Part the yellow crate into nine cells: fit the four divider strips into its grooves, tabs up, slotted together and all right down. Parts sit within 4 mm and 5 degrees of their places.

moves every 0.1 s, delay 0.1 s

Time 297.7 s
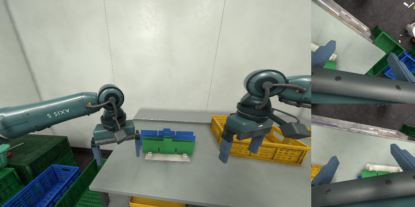C520 R562565310500600499404500471110e622521267 L470575318501600500404500471110e405533280 E484519

hold
E490504
E465514
E432527
E403538
E388544
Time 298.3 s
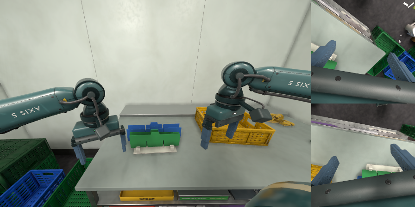C524 R546564320500600499411500455110e613520288 L454573311501600500411500455110e397532263 E473523

E391543
E414534
E447521
hold
hold
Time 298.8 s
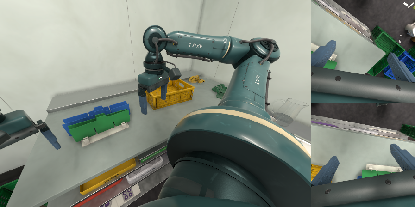C535 R497559331501600500442500419110e571515334 L420569281500600500442500419110e391527212 E446534

hold
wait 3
B500499501
B500496507
B500491517
B499485528
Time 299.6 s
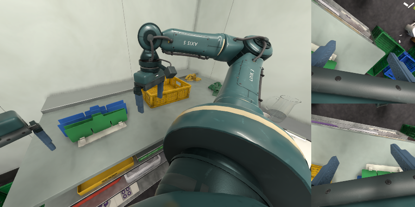C535 R495559331501600500443500418110e569515336 L419568280500600500443501418110e392527210 E445534

B499479537
B499474546
B500470554
B500468559
B500466561
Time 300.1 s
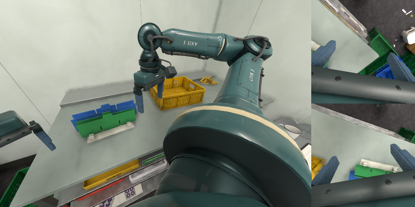C535 R495559331501600500443500418110e569515336 L419568280500600500443501418110e392527210 E445534

B499465562
B499466561
B500468559
B500471554
B500475546
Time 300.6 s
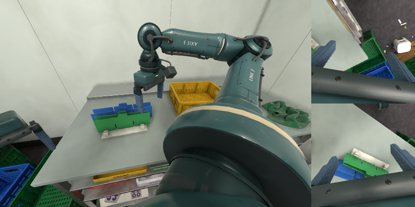C535 R495559331501600500443500418110e569515335 L419568280500600500443501418110e392527210 E445534

B499480537
B499485527
B500491517
hold
hold
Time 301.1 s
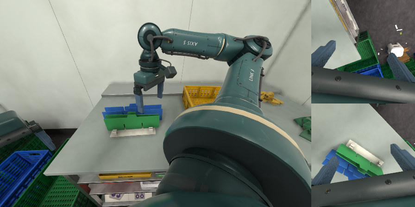C535 R495559331501600500443500418110e569515335 L419568280500600500443500418110e392527210 E445534

hold
hold
hold
hold
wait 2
R500500501500501500500
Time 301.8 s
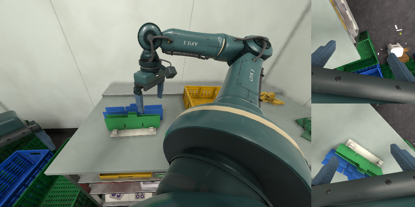C535 R495559331501600500443500418110e569515335 L419568280500600500443500418110e392527210 E445534

R500500503499503501500
R499500506498506502500
R499501509497510503500e504507500
R499501512497513504500e505509500
R499501515496515505500e506513501
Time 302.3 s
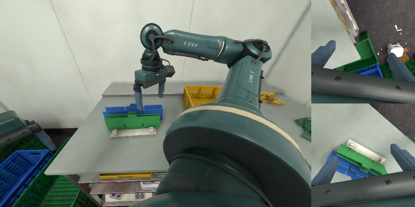C535 R495559335497600496434495425110e570517336 L419568280501600500443500418110e392527210 E445534

R498503518494518505500
R498505520493521505500
R497507522492522504500
R497510523491523504500e501521505
R496512524490525504500e500525506
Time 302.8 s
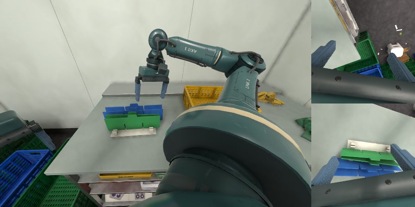C535 R493561345485598487412481457110e573526337 L419568280500600500443501418110e392527210 E445534

R494515525489526503500e497524507
R491518524488525501500e493524509
R489520523487525500500e489523511
R487523522487525498500e487523510
R484524521488525496500e483521511 Le501500500
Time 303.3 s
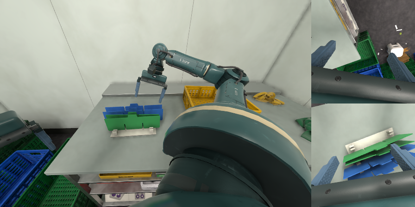C535 R489571359473593475404474509110e570540342 L419568280500600500443501418110e392527210 E445534

R482525520488524495500e480518512
R479524519489523493500e477514512
R479525516490522491500e475510512
R478522516492521490500e472505512
R478519515494520489500e473501510
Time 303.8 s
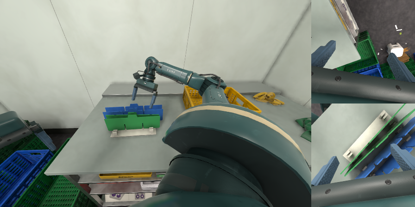C535 R478584369472590468416493554110e558549348 L419569280500600500443500418110e392527210 E445534

R479516516497520488500e472498509
R481513516499520488500e473494508
R483509517501519488500e473491507
R486504519503518488500e473489506
R489501520504518488500e475487504 Le500500500
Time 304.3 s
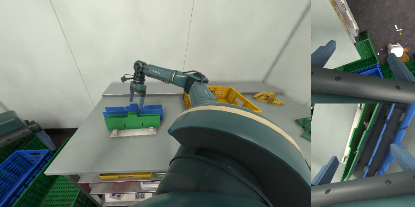C535 R467591378482595473443512581110e542547353 L419568280500600500443500418110e392527210 E445534

R491497520506517490500e478485502
R493493520507516491500e480483501
R496491520507515492500e483483500
R498489519508514493500e487484499
R499488517508513494500e488484499
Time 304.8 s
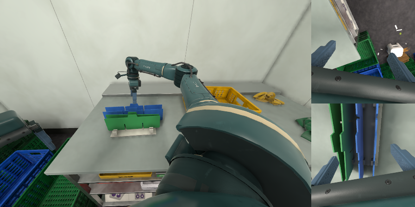C535 R463588389493599488473510596110e530539354 L419568280500600500443500418110e392527210 E445534

R500489515507511495500e489488499
R501490513505509497500e492491499
R501492510504506498500e495493499
R501494507503504498500e496495499
R500497503502502499500e499497499
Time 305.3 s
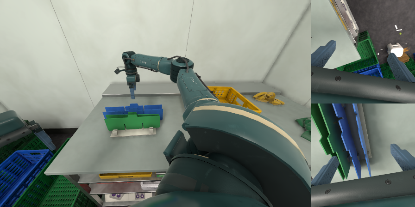C535 R463583397499600499490501600110e525533353 L419568280500600500443500418110e392527210 E445534

hold
R500500500
hold
hold
R499505499500500500460
R499510498500500500460
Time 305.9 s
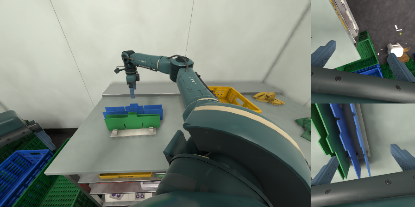C535 R463583397500600500491500600110e524532353 L419568280500600500443500418110e392527210 E445534

R499512499500500500460
R499511499500500500460
R498511498500500500460
R498512498500500500460
R499512498500499500460
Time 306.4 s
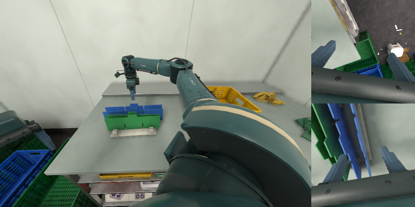C535 R463589396500600500492500600067e524534353 L419568280500600500443500418110e392527210 E445534

R499511498500499500461
R499511498
R498511498
R498511499
R498511499
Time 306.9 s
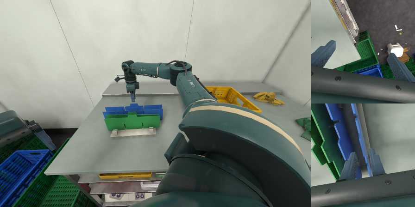C535 R462595395500600500491500600024e524536354 L419568280500600500443500418110e392527210 E445534

R499512499
R499512498
R499515499
R500519500
R500520500
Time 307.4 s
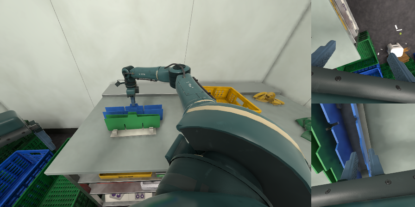C535 R461603394500600500491500600024e524539354 L419568280500600500443501418110e392527210 E445534

R500517500
R500510500
hold
hold
R500499500500500500476
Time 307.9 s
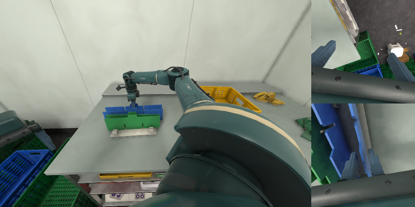C535 R461609394500600500491500600024e523541354 L419568280500600500443500418110e392527210 E445534

hold
hold
hold
hold
hold
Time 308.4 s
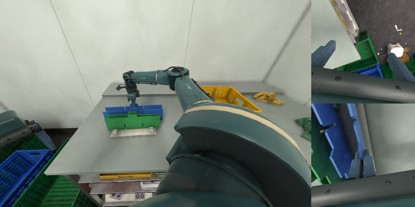C535 R461609394500600500491500600003e523541354 L419568280500600500443500418110e392527210 E445534

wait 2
R500491500
R500481500
R500473500
R500469500
R500461500
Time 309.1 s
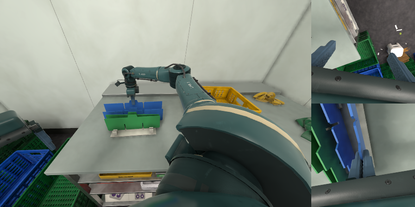C535 R461600394500600500491500600003e524539354 L419568280500600500443500418110e392527210 E445534

R500454500e498479498
R500451500e496478497
R502452500
R509462502
R518474505500501500500
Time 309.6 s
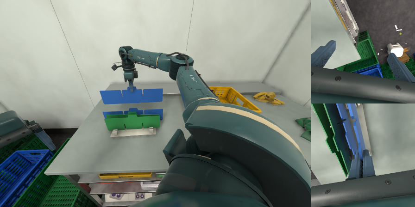C535 R462575395500600500490500600003e524529353 L419568280501600500443500418110e392527210 E445534

R531487510499502500500
R541495513499502500500
R547499515500503500500
R549500515500503500500
R550500515500503499500
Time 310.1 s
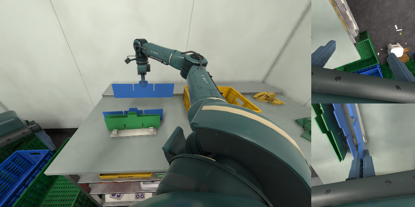C535 R482570401500600500495500600003e535529352 L419568280501600500443501418110e392527210 E445534

R550500515500503499500
R550501515
R549500515500502500500
R549500515500503500500
R550500515500503500500
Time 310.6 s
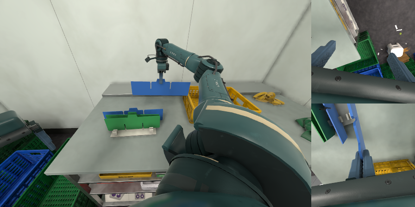C535 R510570410500600500499500600003e550533350 L419568280501600500443501418110e392527210 E445534

R550500515500503499500
R549501514500503499500
R547500514500503500500
R544500513
R534500510501502499500
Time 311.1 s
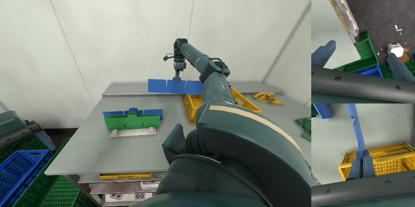C535 R537570418499600499505501600003e556535348 L419568280500600500443501418110e392527210 E445534

R522500507
R511500504
R503500502500500500500
hold
hold
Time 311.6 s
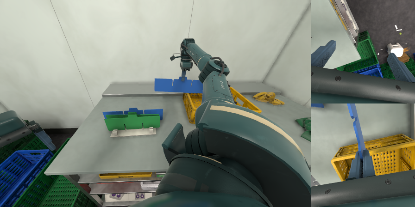C535 R545570421500600500506500600003e555534349 L419568280500600500443500418110e392527210 E445534

hold
B498498500
B493493500
B488487500
B483481500
B479477499
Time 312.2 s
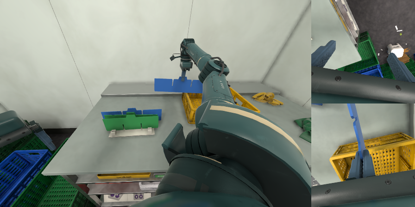C535 R545570421500600500506500600003e555534349 L419569280501600500443501418110e392527210 E445534

B476473499
B474470500
B471467500
B469466500
B468465500
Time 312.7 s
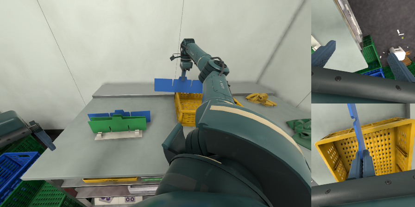C535 R545570421500600500506500600003e555534349 L419569280501600500443501418110e392527210 E445534

B468465500
B468465500
B470466499
B471468499
B474471500
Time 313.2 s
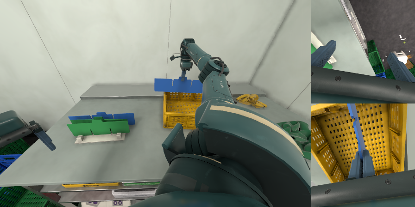C535 R545570421500600500506500600003e555534349 L419568280500600500443500418110e392527210 E445534

B478475500
B482480500
B485484500
B490489500
B495494500
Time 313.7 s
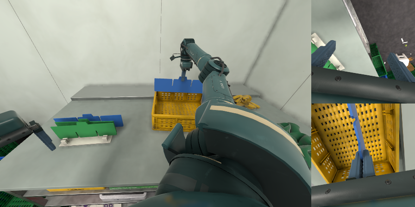C535 R545570421500600500506500600003e554534349 L419568280500600500443500418110e392527210 E445534

hold
hold
hold
hold
hold
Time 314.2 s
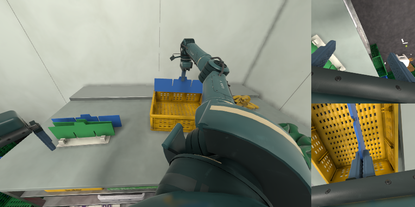C535 R545570421500600500506500600003e555534349 L419568280500600500443500418110e392527210 E445534

hold
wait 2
R501508499
R501515498500500499500
R501518498
R501517499
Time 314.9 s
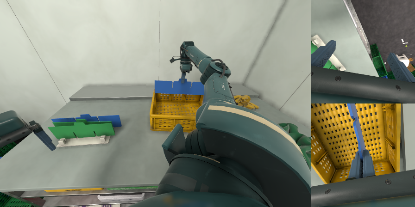C535 R545574420501600500506500600003e556536348 L419568280500600500443500418110e392527210 E445534

R501516499
R500515500
R500514500
R501514500
R501515500
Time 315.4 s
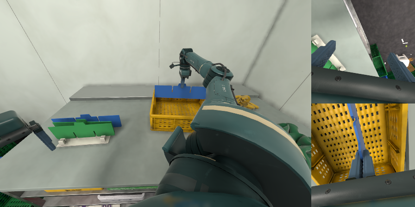C535 R546583420501600500506500600003e560539347 L419568280500600500443500418110e392527210 E445534

R500518501
R500522501
R500526500
R500528500501500500500
R501528501
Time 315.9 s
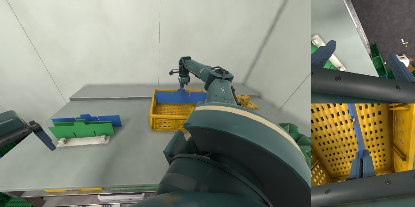C535 R546595420501600500506500600003e561542347 L419568280500600500443501418110e392527210 E445534

R500526501
R500523501
R500517501
R500511501
R500509501
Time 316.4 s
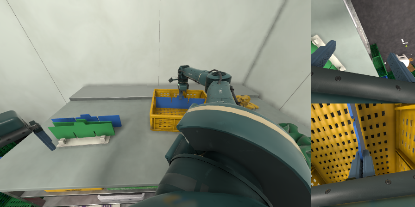C535 R546607419501600500506500600003e561544347 L419568280500600500443501418110e392527210 E445534

R500508501
hold
hold
hold
R500503501500500500521
hold
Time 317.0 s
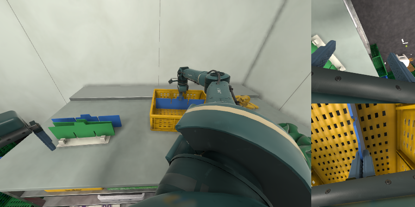C535 R546609420501600500506500600003e561544347 L419568280500600500443501418110e392527210 E445534

R500500501
R500496500
R500488500
R500479500
R499469499
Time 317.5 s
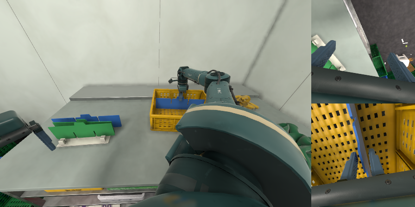C535 R546607420501600500506500600024e561544347 L419568280500600500443500418110e392527210 E445534

R495462498
R486468496
R475479493
R463490490
R455497488500501500500
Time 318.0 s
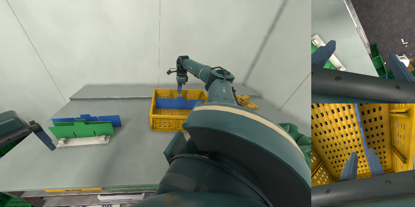C535 R540591418501600500506500600024e562542346 L419568280500600500443500418110e392527210 E445534

R452501486
R452501486e488494504
R451500486500501501500
R452500486
R452501485
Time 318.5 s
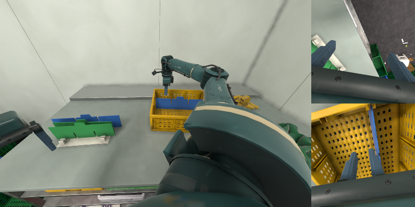C535 R514591410501600501508499600024e556540349 L419569280500600500443500418110e392527210 E445534

R451501486
R451501486500501500500
R451501486e470493507
R452501486500501501500e471493505
R453500486e470495504
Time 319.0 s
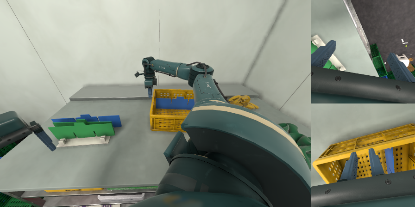C535 R487591402501600500509500600024e543537352 L419569280500600500443500418110e392527210 E445534

R454503486e468496503
R458505488
R468506491
R478505494500501500500
R489503497
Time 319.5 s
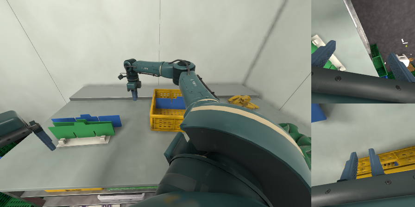C535 R464593395500600500510500600024e526535354 L419569280500600500443500418110e392527210 E445534

R497501499
hold
hold
B501501500
B503504504
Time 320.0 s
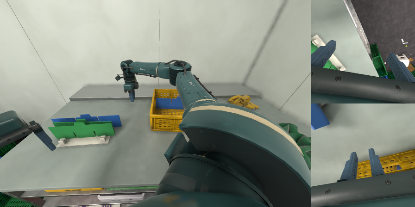C535 R461594394501600500511500599024e524536354 L419568280500600500443500418110e392527210 E445534

B507510510
B512518517
B517525523
B520529528
B521532531
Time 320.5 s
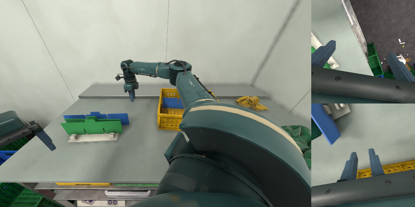C535 R461594394500600500511500599024e524536354 L419568280500600500443500418110e392527210 E445534

B522533531
B522532530
B520530528
B517526525
B513519519
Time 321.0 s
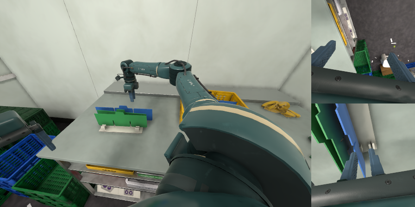C535 R461594394501600500511500599024e524536354 L419569280501600500443501418110e392527210 E445534

B508512512
B504505505
hold
hold
hold
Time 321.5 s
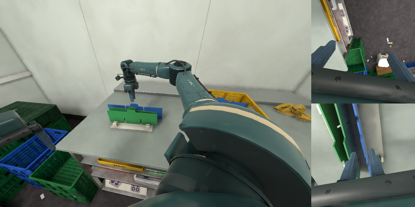C535 R461594394501600500511500599024e524536354 L419569280501600500443501418110e392527210 E445534

hold
R500509500
R500519500
R500525500
R499525499
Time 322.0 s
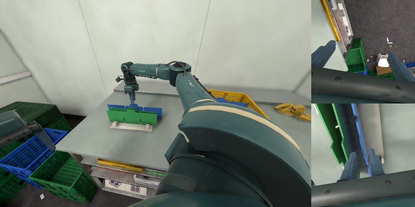C535 R461598394501600500511500599024e524537354 L419568280500600500443500418110e392527210 E445534

R499523499
R500519500
R500511500
R500503500
hold
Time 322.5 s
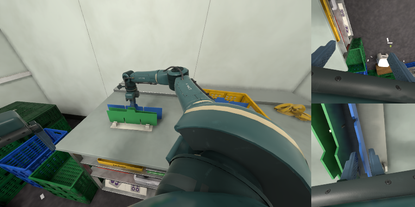C535 R461609394501600500511500599024e523541354 L419568280500600500443500418110e392527210 E445534

R500499500500500501476
hold
R500500500500500500500
hold
hold
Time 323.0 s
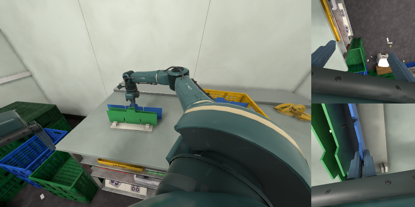C535 R461609394500600500511500599004e523541354 L419568280500600500443500418110e392527210 E445534

hold
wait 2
R500491500
R500481500
R500474500
R500470500
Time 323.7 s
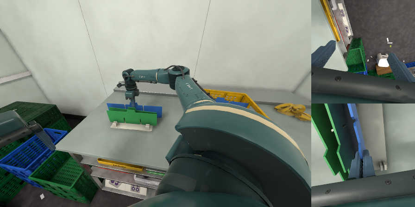C535 R461605394500600500511500599003e524540354 L419569280500600500443500418110e392527210 E445534

R500462500
R500454500
R500450499
R501452500
R507462502499497500500e499483497
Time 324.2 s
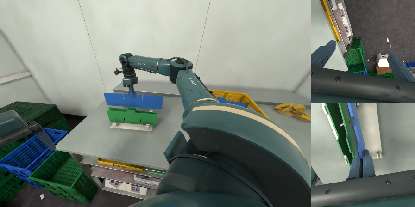C535 R461582394500600500511500599003e524532353 L419569280500600500443500418110e392527210 E445534

R515474505499493500500
R525486509500489500500
R533495511500485500500
R536500512500484500500
R534500511500485499500
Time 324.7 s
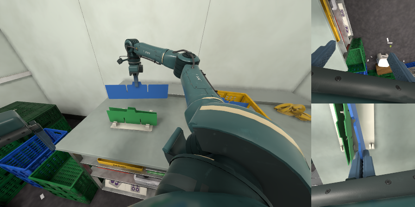C535 R471570398500600500494500600003e530528352 L419568280501600500443501418110e392527210 E445534

R526500508500488499500
R517500506500492500500
R508500503500496500500
R503500501
hold
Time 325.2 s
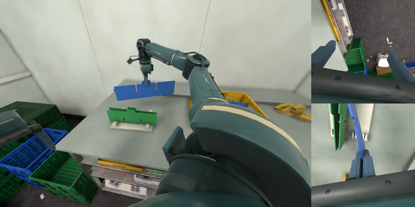C535 R484570402500600500475500597003e538530352 L419568280500600500443500418110e392527210 E445534

hold
B499499499
B497497492
B493492480
B489486465
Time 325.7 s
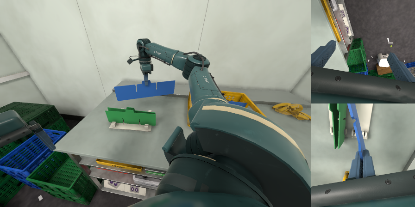C535 R484569402501600500475500597003e537530353 L419568280501600500443501418110e392527209 E445534

B484481452
B480477441
R501500500 B477474434
B476473430
R500500500 B475473429
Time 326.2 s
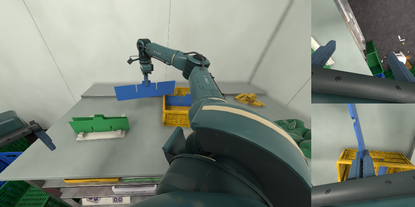C535 R484570402500600500475500597003e532530352 L419568280501600500443500418110e390527206 E445534

B476474431
B478476436
B481479445
B485483455
B489488467
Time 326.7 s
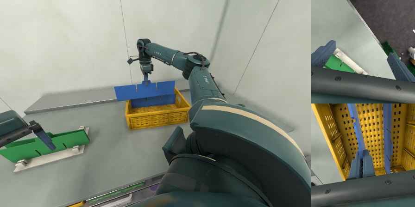C535 R484570402500600500475500597003e534530352 L419568280500600500443500418110e391527208 E445534

B494494482
hold
hold
hold
hold
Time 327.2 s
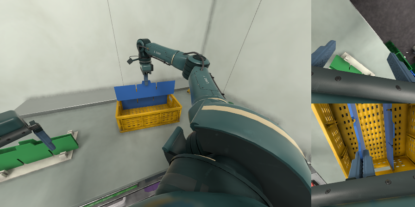C535 R484570402500600500475500597003e538530352 L419568280500600500443500418110e392527210 E445534

hold
hold
hold
hold
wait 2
R501508499
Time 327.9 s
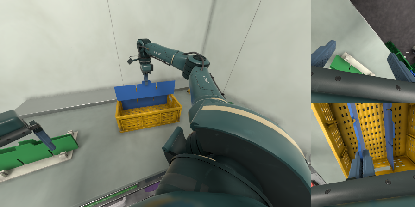C535 R484570402500600500475500597003e538530352 L419568280500600500443500418110e392527210 E445534

R502517497
R502520497
R501518498
R500517499
R500516500
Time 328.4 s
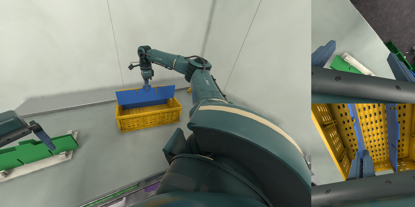C535 R484578401500600500475500597003e540533352 L419568280500600500443500418110e392527210 E445534

R501515501
R501516500
R500520500
R500525500
R500529500
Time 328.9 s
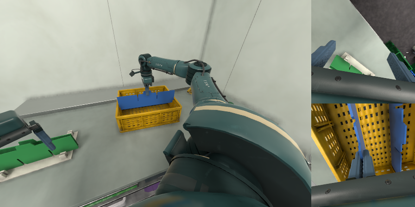C535 R484588401500600500475500597003e541536353 L419568280500600500443501418110e392527210 E445534

R500530500
R500530500
R500528500
R500522500
R500515500
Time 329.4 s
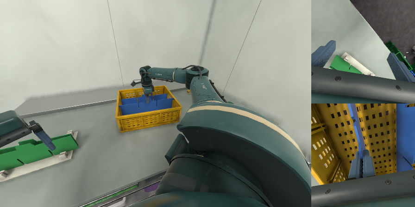C535 R485604401500600499475501597003e541540353 L419568280500600500443500418110e392527210 E445534

R500510500
R500508500
R500505501
hold
hold
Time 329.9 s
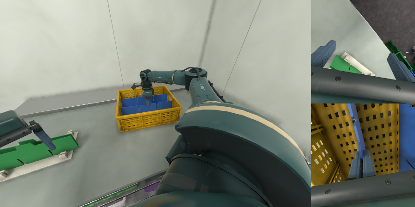C535 R484608401500600499475500597003e541542353 L419568280500600500443501418110e392527210 E445534

R501502500500500500521
R501501500
hold
R500497500
R500489500
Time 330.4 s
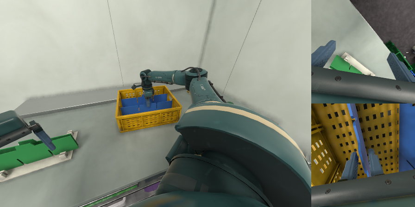C535 R485609401500600499475501597024e541542353 L419568280500600500443500418110e392527210 E445534

R499479500
R498469499e501488499
R496464498
R488468494500502500500
R479478489500503500497
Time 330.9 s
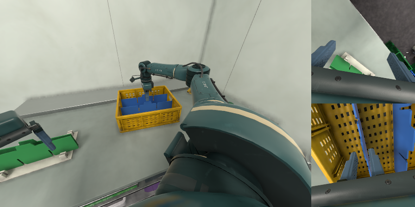C535 R483594400499600500476500597024e542538353 L419568280500600500443500418110e392527210 E445534

R468489484500504499500
R461497480500505499500
R457501478500505500500
R457502477500505501497
R457501477500506500500
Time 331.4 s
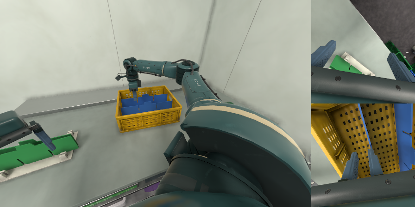C535 R464590390500600500484500599018e531535354 L419569280500600500443500418110e392527210 E445534

R457501477500506500500e468494497
R457501477500505500500
R458501478500505500500
R460503479500504500500
R463506481500503501497
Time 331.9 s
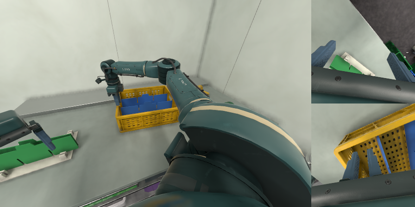C535 R440591377501600500494500600018e512533352 L419568280500600500443500418110e392527210 E445534

R472506485500502501500
R481505490
R490502495501501500500
hold
hold
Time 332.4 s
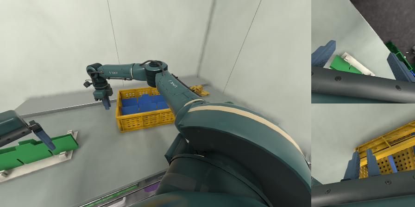C535 R429593371501600500498500600015e500534348 L419568280500600500443500418110e392527210 E445534

hold
B501502503
B504507510
B509514519
B513521528
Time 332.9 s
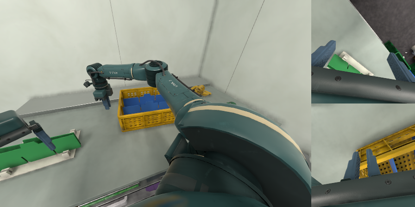C535 R429593371500600500498500600015e501534349 L419568280500600500443500418110e392527211 E445534

B517526537
B519530543
B520533546
B520534546
B519533545
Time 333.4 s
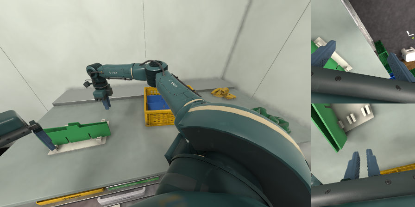C535 R429593371501600500497500600015e505534349 L419568280500600500443500418110e394527213 E445534

B518530542
B516526536
B512520529
B508513519
B504506509
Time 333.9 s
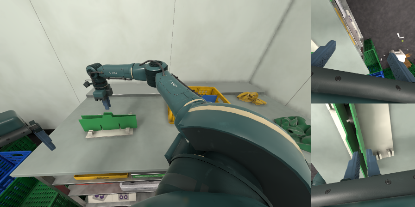C535 R429593371501600501497499600015e503534349 L419568280501600500443501418110e393527211 E445534

hold
hold
hold
hold
R501509500
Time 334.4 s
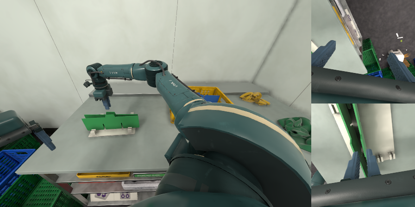C535 R429593371501600501497500600015e500534349 L419568280500600500443501418110e392527210 E445534

R502519501
R502524501
R501523501
R500521500
R500517500
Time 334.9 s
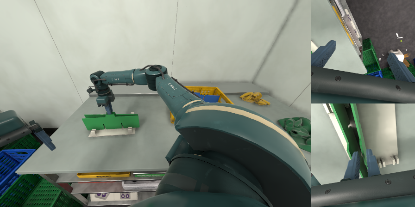C535 R430603372501600500497500600015e501538349 L419568280500600500443500418110e392527210 E445534

R500510500
hold
hold
R500499499499500500485
hold
R500500500
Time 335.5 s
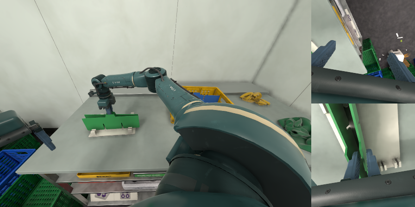C535 R430607372501600500498500600014e500540349 L419568280500600500443500418110e392527210 E445534

hold
hold
hold
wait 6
R501491500
R501481500
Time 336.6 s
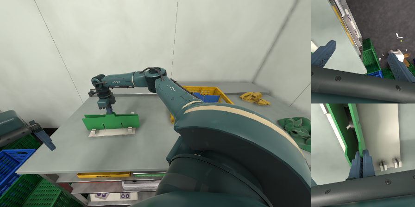C535 R430606372501600500498500600003e500540349 L419568280500600500443500418110e392527210 E445534

R500474500
R500470500
R500461500
R500454499
R501450499
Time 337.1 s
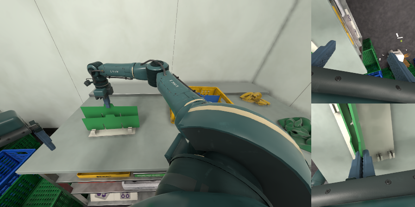C535 R430589372500600500498500600003e501534349 L419568280500600500443500418110e392527210 E445534

R502452500500501500500
R506462504500504500500
R513474508500508500500
R522487514500512500500
R528496518500516500500
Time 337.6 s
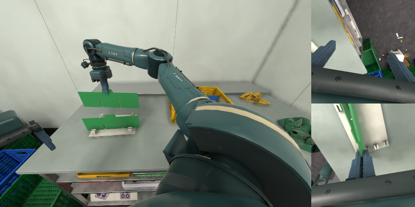C535 R434568374500600500506500600003e503525348 L419568280501600500443501418110e392527210 E445534

R531500520500518500500e526498506
R531500520500517500500
R531500520500517500500
R531501520500518500500
R532501520500518500500
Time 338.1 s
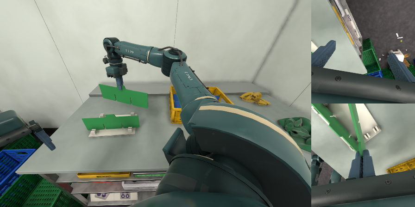C535 R451568385500600500538500592003e516525351 L419568280501600500443501418110e392527210 E445534

R532500520500518499500
R531500519500517499500
R530500519500517500500
R531500520500518500500
R531500520500518500500
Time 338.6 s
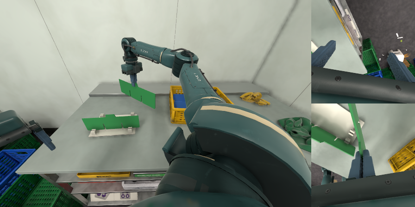C535 R468568396500600500567500574003e527527352 L419568280501600500443501418110e392527210 E445534

R531500519501517500500
R531500519501517500500
R531500520500518500500
R531500520500518500500
R529500519500516500500
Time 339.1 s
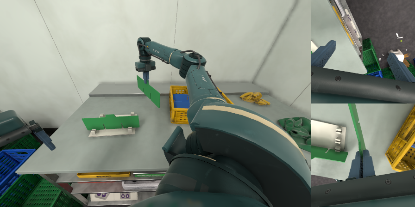C535 R485568407500600500588500547003e534528352 L419568280500600500443501418110e392527210 E445534

R527500517500515500500
R521500513500512500500
R515500509500508499500
R507500504501504499500
hold
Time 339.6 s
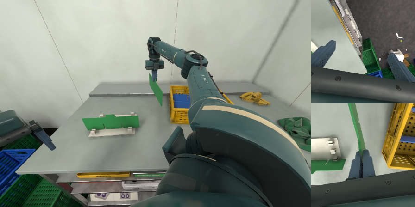C535 R497568414500600500596500526003e536529352 L419568280500600500443500418110e392527210 E445534

R500499500500500500500
hold
hold
B500499499
B498496495
B495491488
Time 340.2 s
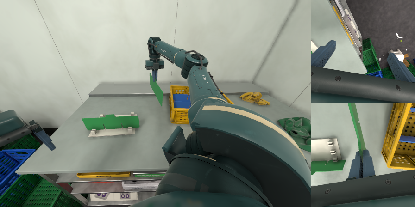C535 R497568414500600500597500526003e536529352 L419568280501600500443501418110e392527210 E445534

B491484480
B487478472
B485473465
B483470461
B481468458
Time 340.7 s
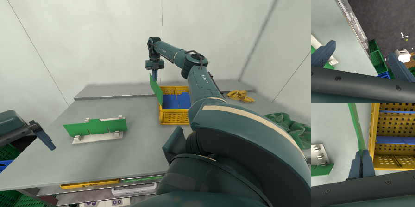C535 R497568414500600500597500526003e536529352 L419568280501600500443501418110e392527210 E445534

R500500500 B480467456
B481468457
B483469460
B485473465
B487477470
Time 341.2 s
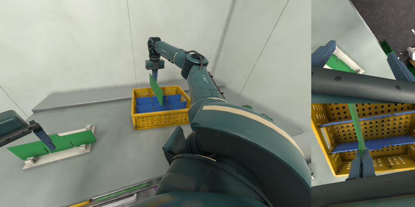C535 R497568414500600500597500526003e536529352 L419568280500600500443500418110e392527210 E445534

B490483477
B494489485
hold
hold
hold
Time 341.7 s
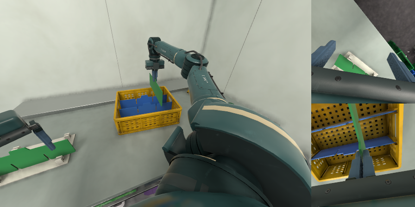C535 R497568414500600500597500526003e536529352 L419568280500600500443500418110e391527210 E445534

hold
hold
hold
hold
hold
hold
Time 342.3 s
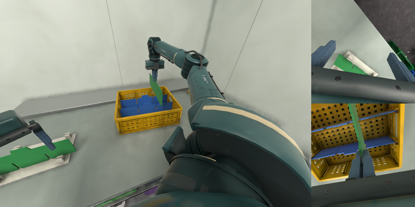C535 R497568414500600500597500526003e536529352 L419568280500600500443500418110e392527210 E445534

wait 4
R499500500
hold
hold
hold
R499508500
R499517500
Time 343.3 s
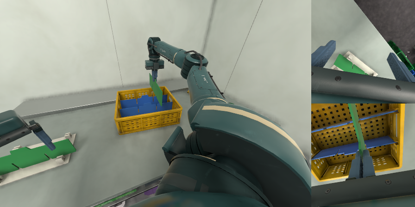C535 R497568415500600500597500526003e536529352 L419568280500600500443500418110e392527210 E445534

R499520500499501500500
R499518500
R500516500
R500516500
R500516500
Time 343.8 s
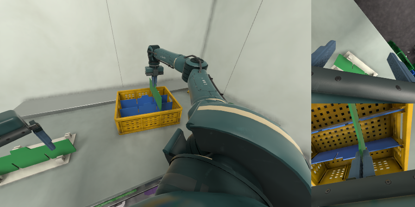C535 R496579414500600499597500525003e537532353 L419568280500600500443501418110e392527210 E445534

R500516500
R500520500
R500525500
R500529500
R500530500
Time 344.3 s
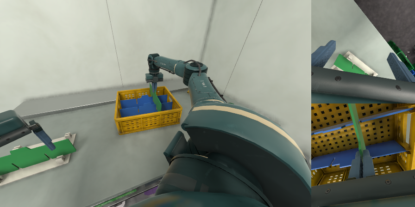C535 R496590414500600499597500525003e539536353 L419568280500600500443500418110e392527210 E445534

R500529500
R500527500
R500521500
R500514500
R500510500
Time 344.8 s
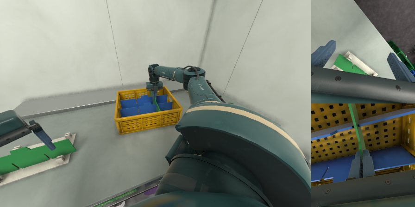C535 R496604414500600499597500525003e539541353 L419568280500600500443500418110e392527210 E445534

R500508500
R500505500
hold
hold
R500502500500500500521
R500501500
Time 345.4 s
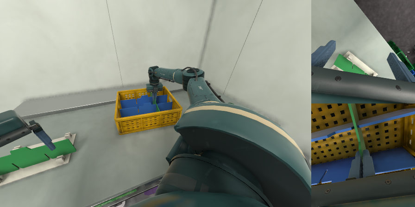C535 R496607414500600499597500525003e538542354 L419568280500600500443501418110e392527210 E445534

hold
R500497500
R500488500
R499478500
R498469498500499500500
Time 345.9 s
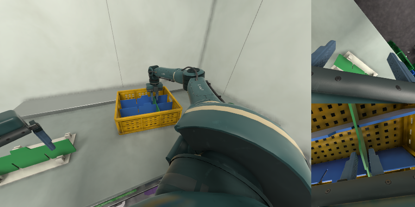C535 R496605414500600499597500525024e539542353 L419568280500600500443500418110e392527210 E445534

R495465495500497500500
R487473489500493500500
R478484482500489500500e500491499
R470492476500486500500
R465498472500484500500
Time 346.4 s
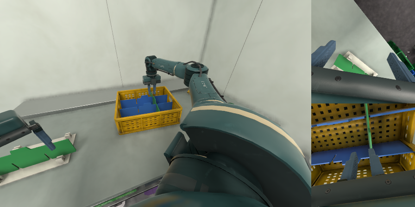C535 R490590409500600500594500535024e540537353 L419568280500600500443500418110e392527210 E445534

R464500470500483500500
R464501470500483500500
R464501470500483500500
R464500470499483500500
R464500469499482500500
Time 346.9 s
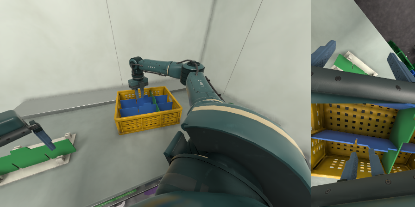C535 R471590393500600500578500563024e535536353 L419568280500600500443500418110e392527210 E445534

R463500470500482500500e478495500
R464500470500483501500e476494500
R464500469500483501500e476495499
R464501470500483500500
R464501470500483500500
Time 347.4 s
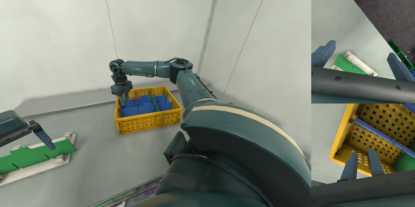C535 R451590376500600500553500585024e523534353 L419568280500600500443500418110e392527210 E445534

R464500470500483500500
R464500469500483500500
R464500469499483500500
R464501470499482500500
R464501470500483501500
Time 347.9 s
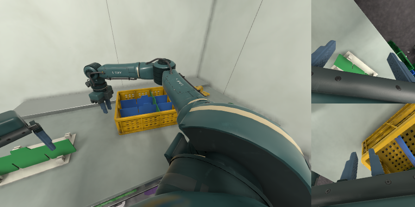C535 R431590359501600500522500598024e505533350 L419568280500600500443500418110e392527210 E445534

R464500469500483501500
R465500470500483500500
R465501470500483500500
R466503471500484501500
R468505473500485501500
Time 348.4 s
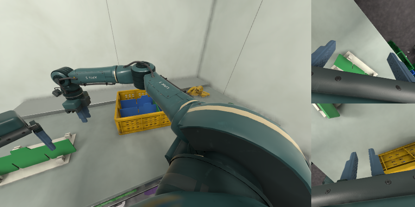C535 R412591342501600500489500599024e486534341 L419568280500600500443500418110e392527210 E445534

R476506480501488500500
R484505486501492500500
R492503493500496501500
hold
hold
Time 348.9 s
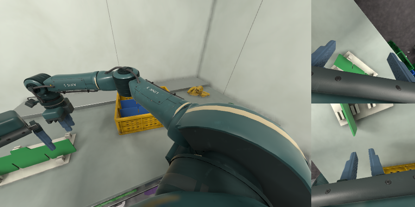C535 R400593332500600500470500595024e475536333 L419568280500600500443500418110e392527210 E445534

hold
B501501500
B504504503
B509511507
B515519511
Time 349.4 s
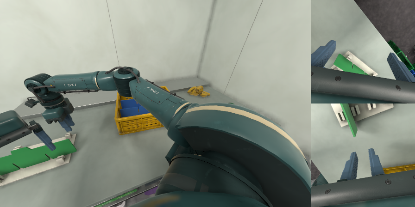C535 R400593332499600500470500595024e475536333 L419568280500600500443500418110e391527210 E445534

R498500499500500499500 B521526515
B524530518
B525532519
B525531518
B523528516
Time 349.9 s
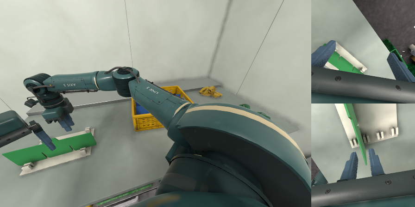C535 R400593332500600500470500595024e475536333 L419568280500600500443500418110e392527210 E445534

B519523514
B514516510
B507509505
hold
hold
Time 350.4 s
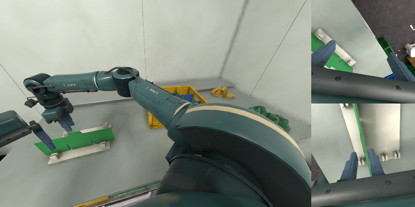C535 R400593332500600500470500595024e475536333 L419569280501600500443501418110e392527210 E445534

hold
hold
hold
hold
hold
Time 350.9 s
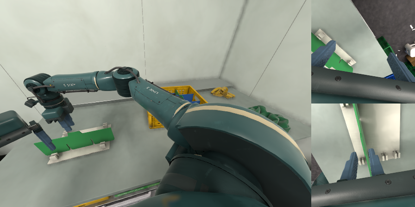C535 R400593332500600500470500595024e475536333 L419568280500600500443500418110e392527210 E445534

R500510500
R499520500
R499526501
R499526501
R500524500
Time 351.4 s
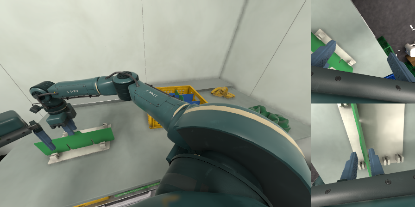C535 R400602332500600500470500595024e475540333 L419568280500600500443500418110e392527210 E445534

R500520500
R500512500
hold
hold
R500499500500500500476
hold
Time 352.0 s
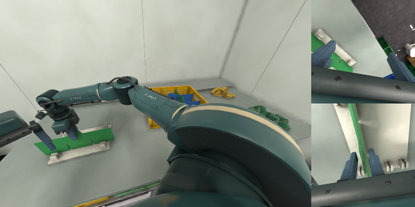C535 R400609332500600500470500595024e474544333 L419568280500600500443500418110e392527210 E445534

hold
hold
hold
hold
hold
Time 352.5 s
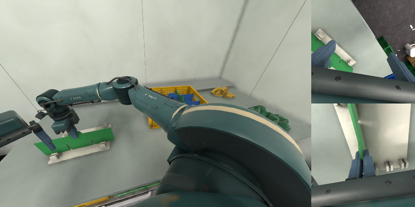C535 R400609332500600500470500595003e474544333 L419568280500600500443500418110e392527210 E445534

hold
R500491500
R500481500
R500474500
R500470500
R500461500
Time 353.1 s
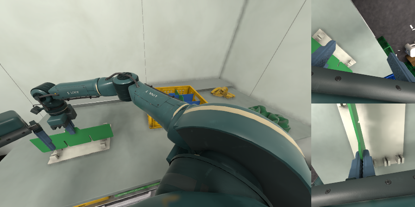C535 R400600332500600500470500595003e474540333 L419568280500600500443500418110e392527210 E445534

R500454500
R500451500
R502453501
R508462505500503500500
R515474510500507500500
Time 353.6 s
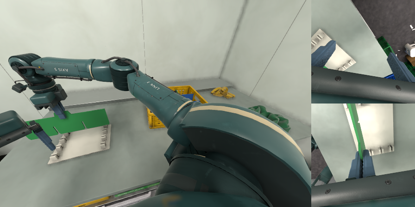C535 R400575333500600500470500595003e475529331 L419568280501600500443501418110e392527210 E445534

R526488519500511500500
R535496526500515500500
R540501530499517500500
R542501530499518500500
R542501530500518499500
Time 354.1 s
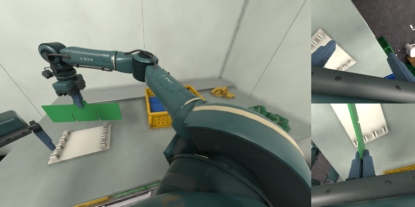C535 R417570345499600500496500600003e490526342 L419568280501600500443501418110e392527210 E445534

R542501530500517499500e540500516
R542502530500517500500e540498513
R542501530500517500500e539502511
R542501530500518499500e537504508
R542501530500518499500
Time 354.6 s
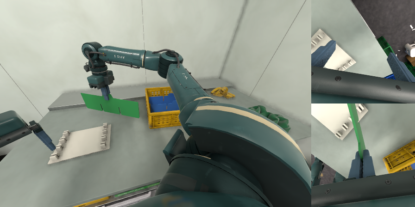C535 R441571362500600500529500596003e512526351 L419568280501600500443501418110e392527210 E445534

R542501529500517500500
R542501530500517500500
R542501530500518500500
R542501530500518499500
R542501530500517499500
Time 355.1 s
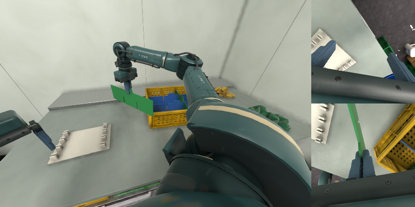C535 R464572379500600500560500580003e532530353 L419568280501600500443501418110e392527210 E445534

R542501530500517500500
R542501530500518500500
R542501530500518500500
R542501529500517500500
R542501529501517499500
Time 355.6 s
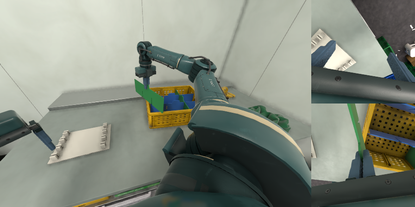C535 R487572395499600499583501556003e545533352 L419568280501600500443501418110e392527210 E445534

R542502529501518499500
R542502529500518500500e508499498
R540501528500517500500
R537500526501515500500
R529501521501512499500
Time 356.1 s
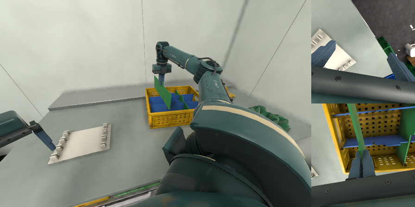C535 R510573411499600500597501526003e550535350 L419569280500600500443501418110e392527210 E445534

R519501514500508499500
R508500507500504500500
R502500502
hold
hold
hold
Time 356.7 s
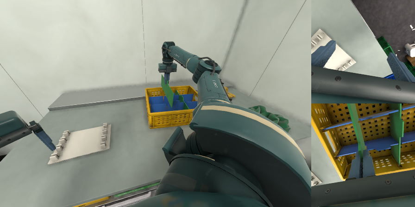C535 R517573417500600500599500515003e549534351 L419569280500600500443500418110e392527210 E445534

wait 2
R500507499
R499514499
R499516499500501500500
R500515500
R500514500
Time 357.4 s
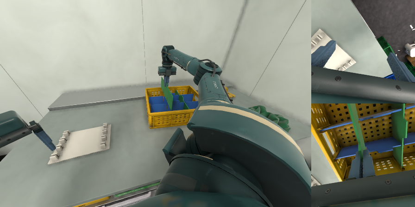C535 R517579416500600500599500515003e550536350 L419569280500600500443500418110e392527210 E445534

R500514500
R500515500
R500516500
R500521500
R500526500
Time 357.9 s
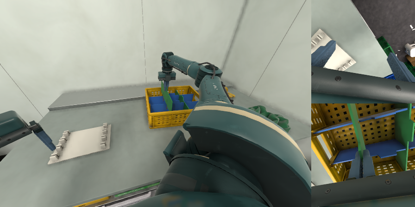C535 R517588416500600500599500515003e551538350 L419569280500600500443500418110e392527210 E445534

R500529500
R500528500
R500527501
R500524501
R500518500
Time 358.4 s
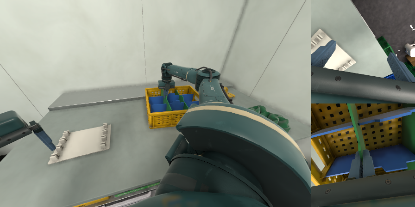C535 R517603416500600500599500514003e552542350 L419569280500600500443500418110e392527210 E445534

R500511500
R500508500
R500507500
R500505500
hold
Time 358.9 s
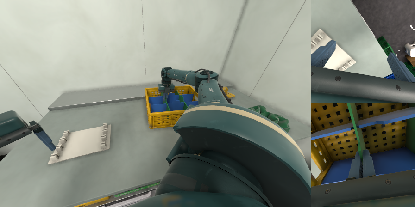C535 R517609416499600500599501514003e551544351 L419569280500600500443501418110e392527210 E445534

hold
R500502500500499499521
R500501500
hold
R500496500
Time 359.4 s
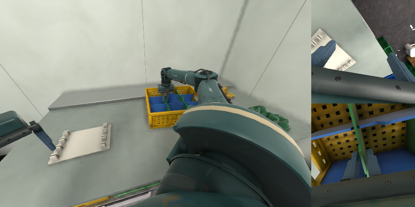C535 R517609416500600500599500515022e551544351 L419569280500600500443500418110e392527210 E445534

R500487500
R500477500
R500464500
R500454498500501500500
R500454493500501500503e506487496
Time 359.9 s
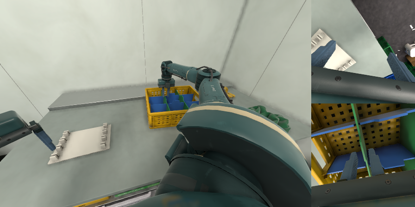C535 R517596416500600500599500515024e552542350 L419569280500600500443500418110e392527210 E445534

R501460486500500500511
R502471474
R503482462500500500511
R504490453
R504493449499500500512
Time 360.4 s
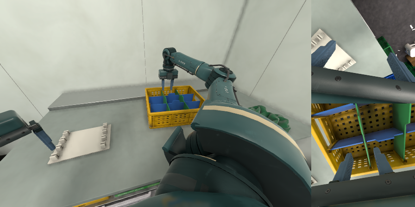C535 R518579402500600501599500515047e562540346 L419568280501600500443500418110e392527210 E445534

R504494450
R503495453499500500505
R502496462
R501497474
R501499487
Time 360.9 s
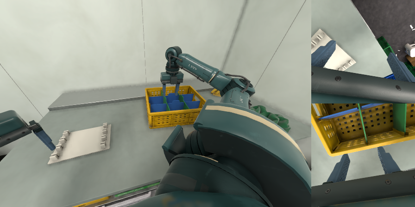C535 R520576378500600501599500515060e576547337 L419568280501600500443500418110e392527210 E445534

hold
hold
hold
hold
hold
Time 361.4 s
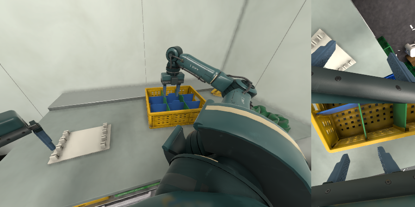C535 R520576376500600500599500515060e577548336 L419568280500600500443500418110e392527210 E445534

hold
hold
hold
hold
hold
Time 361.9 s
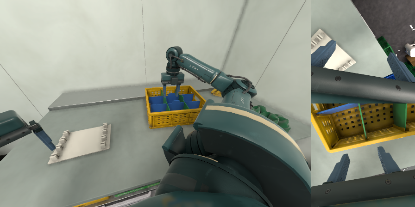C535 R520576376500600500599500515060e577548336 L419568280500600500443500418110e392527210 E445534

done
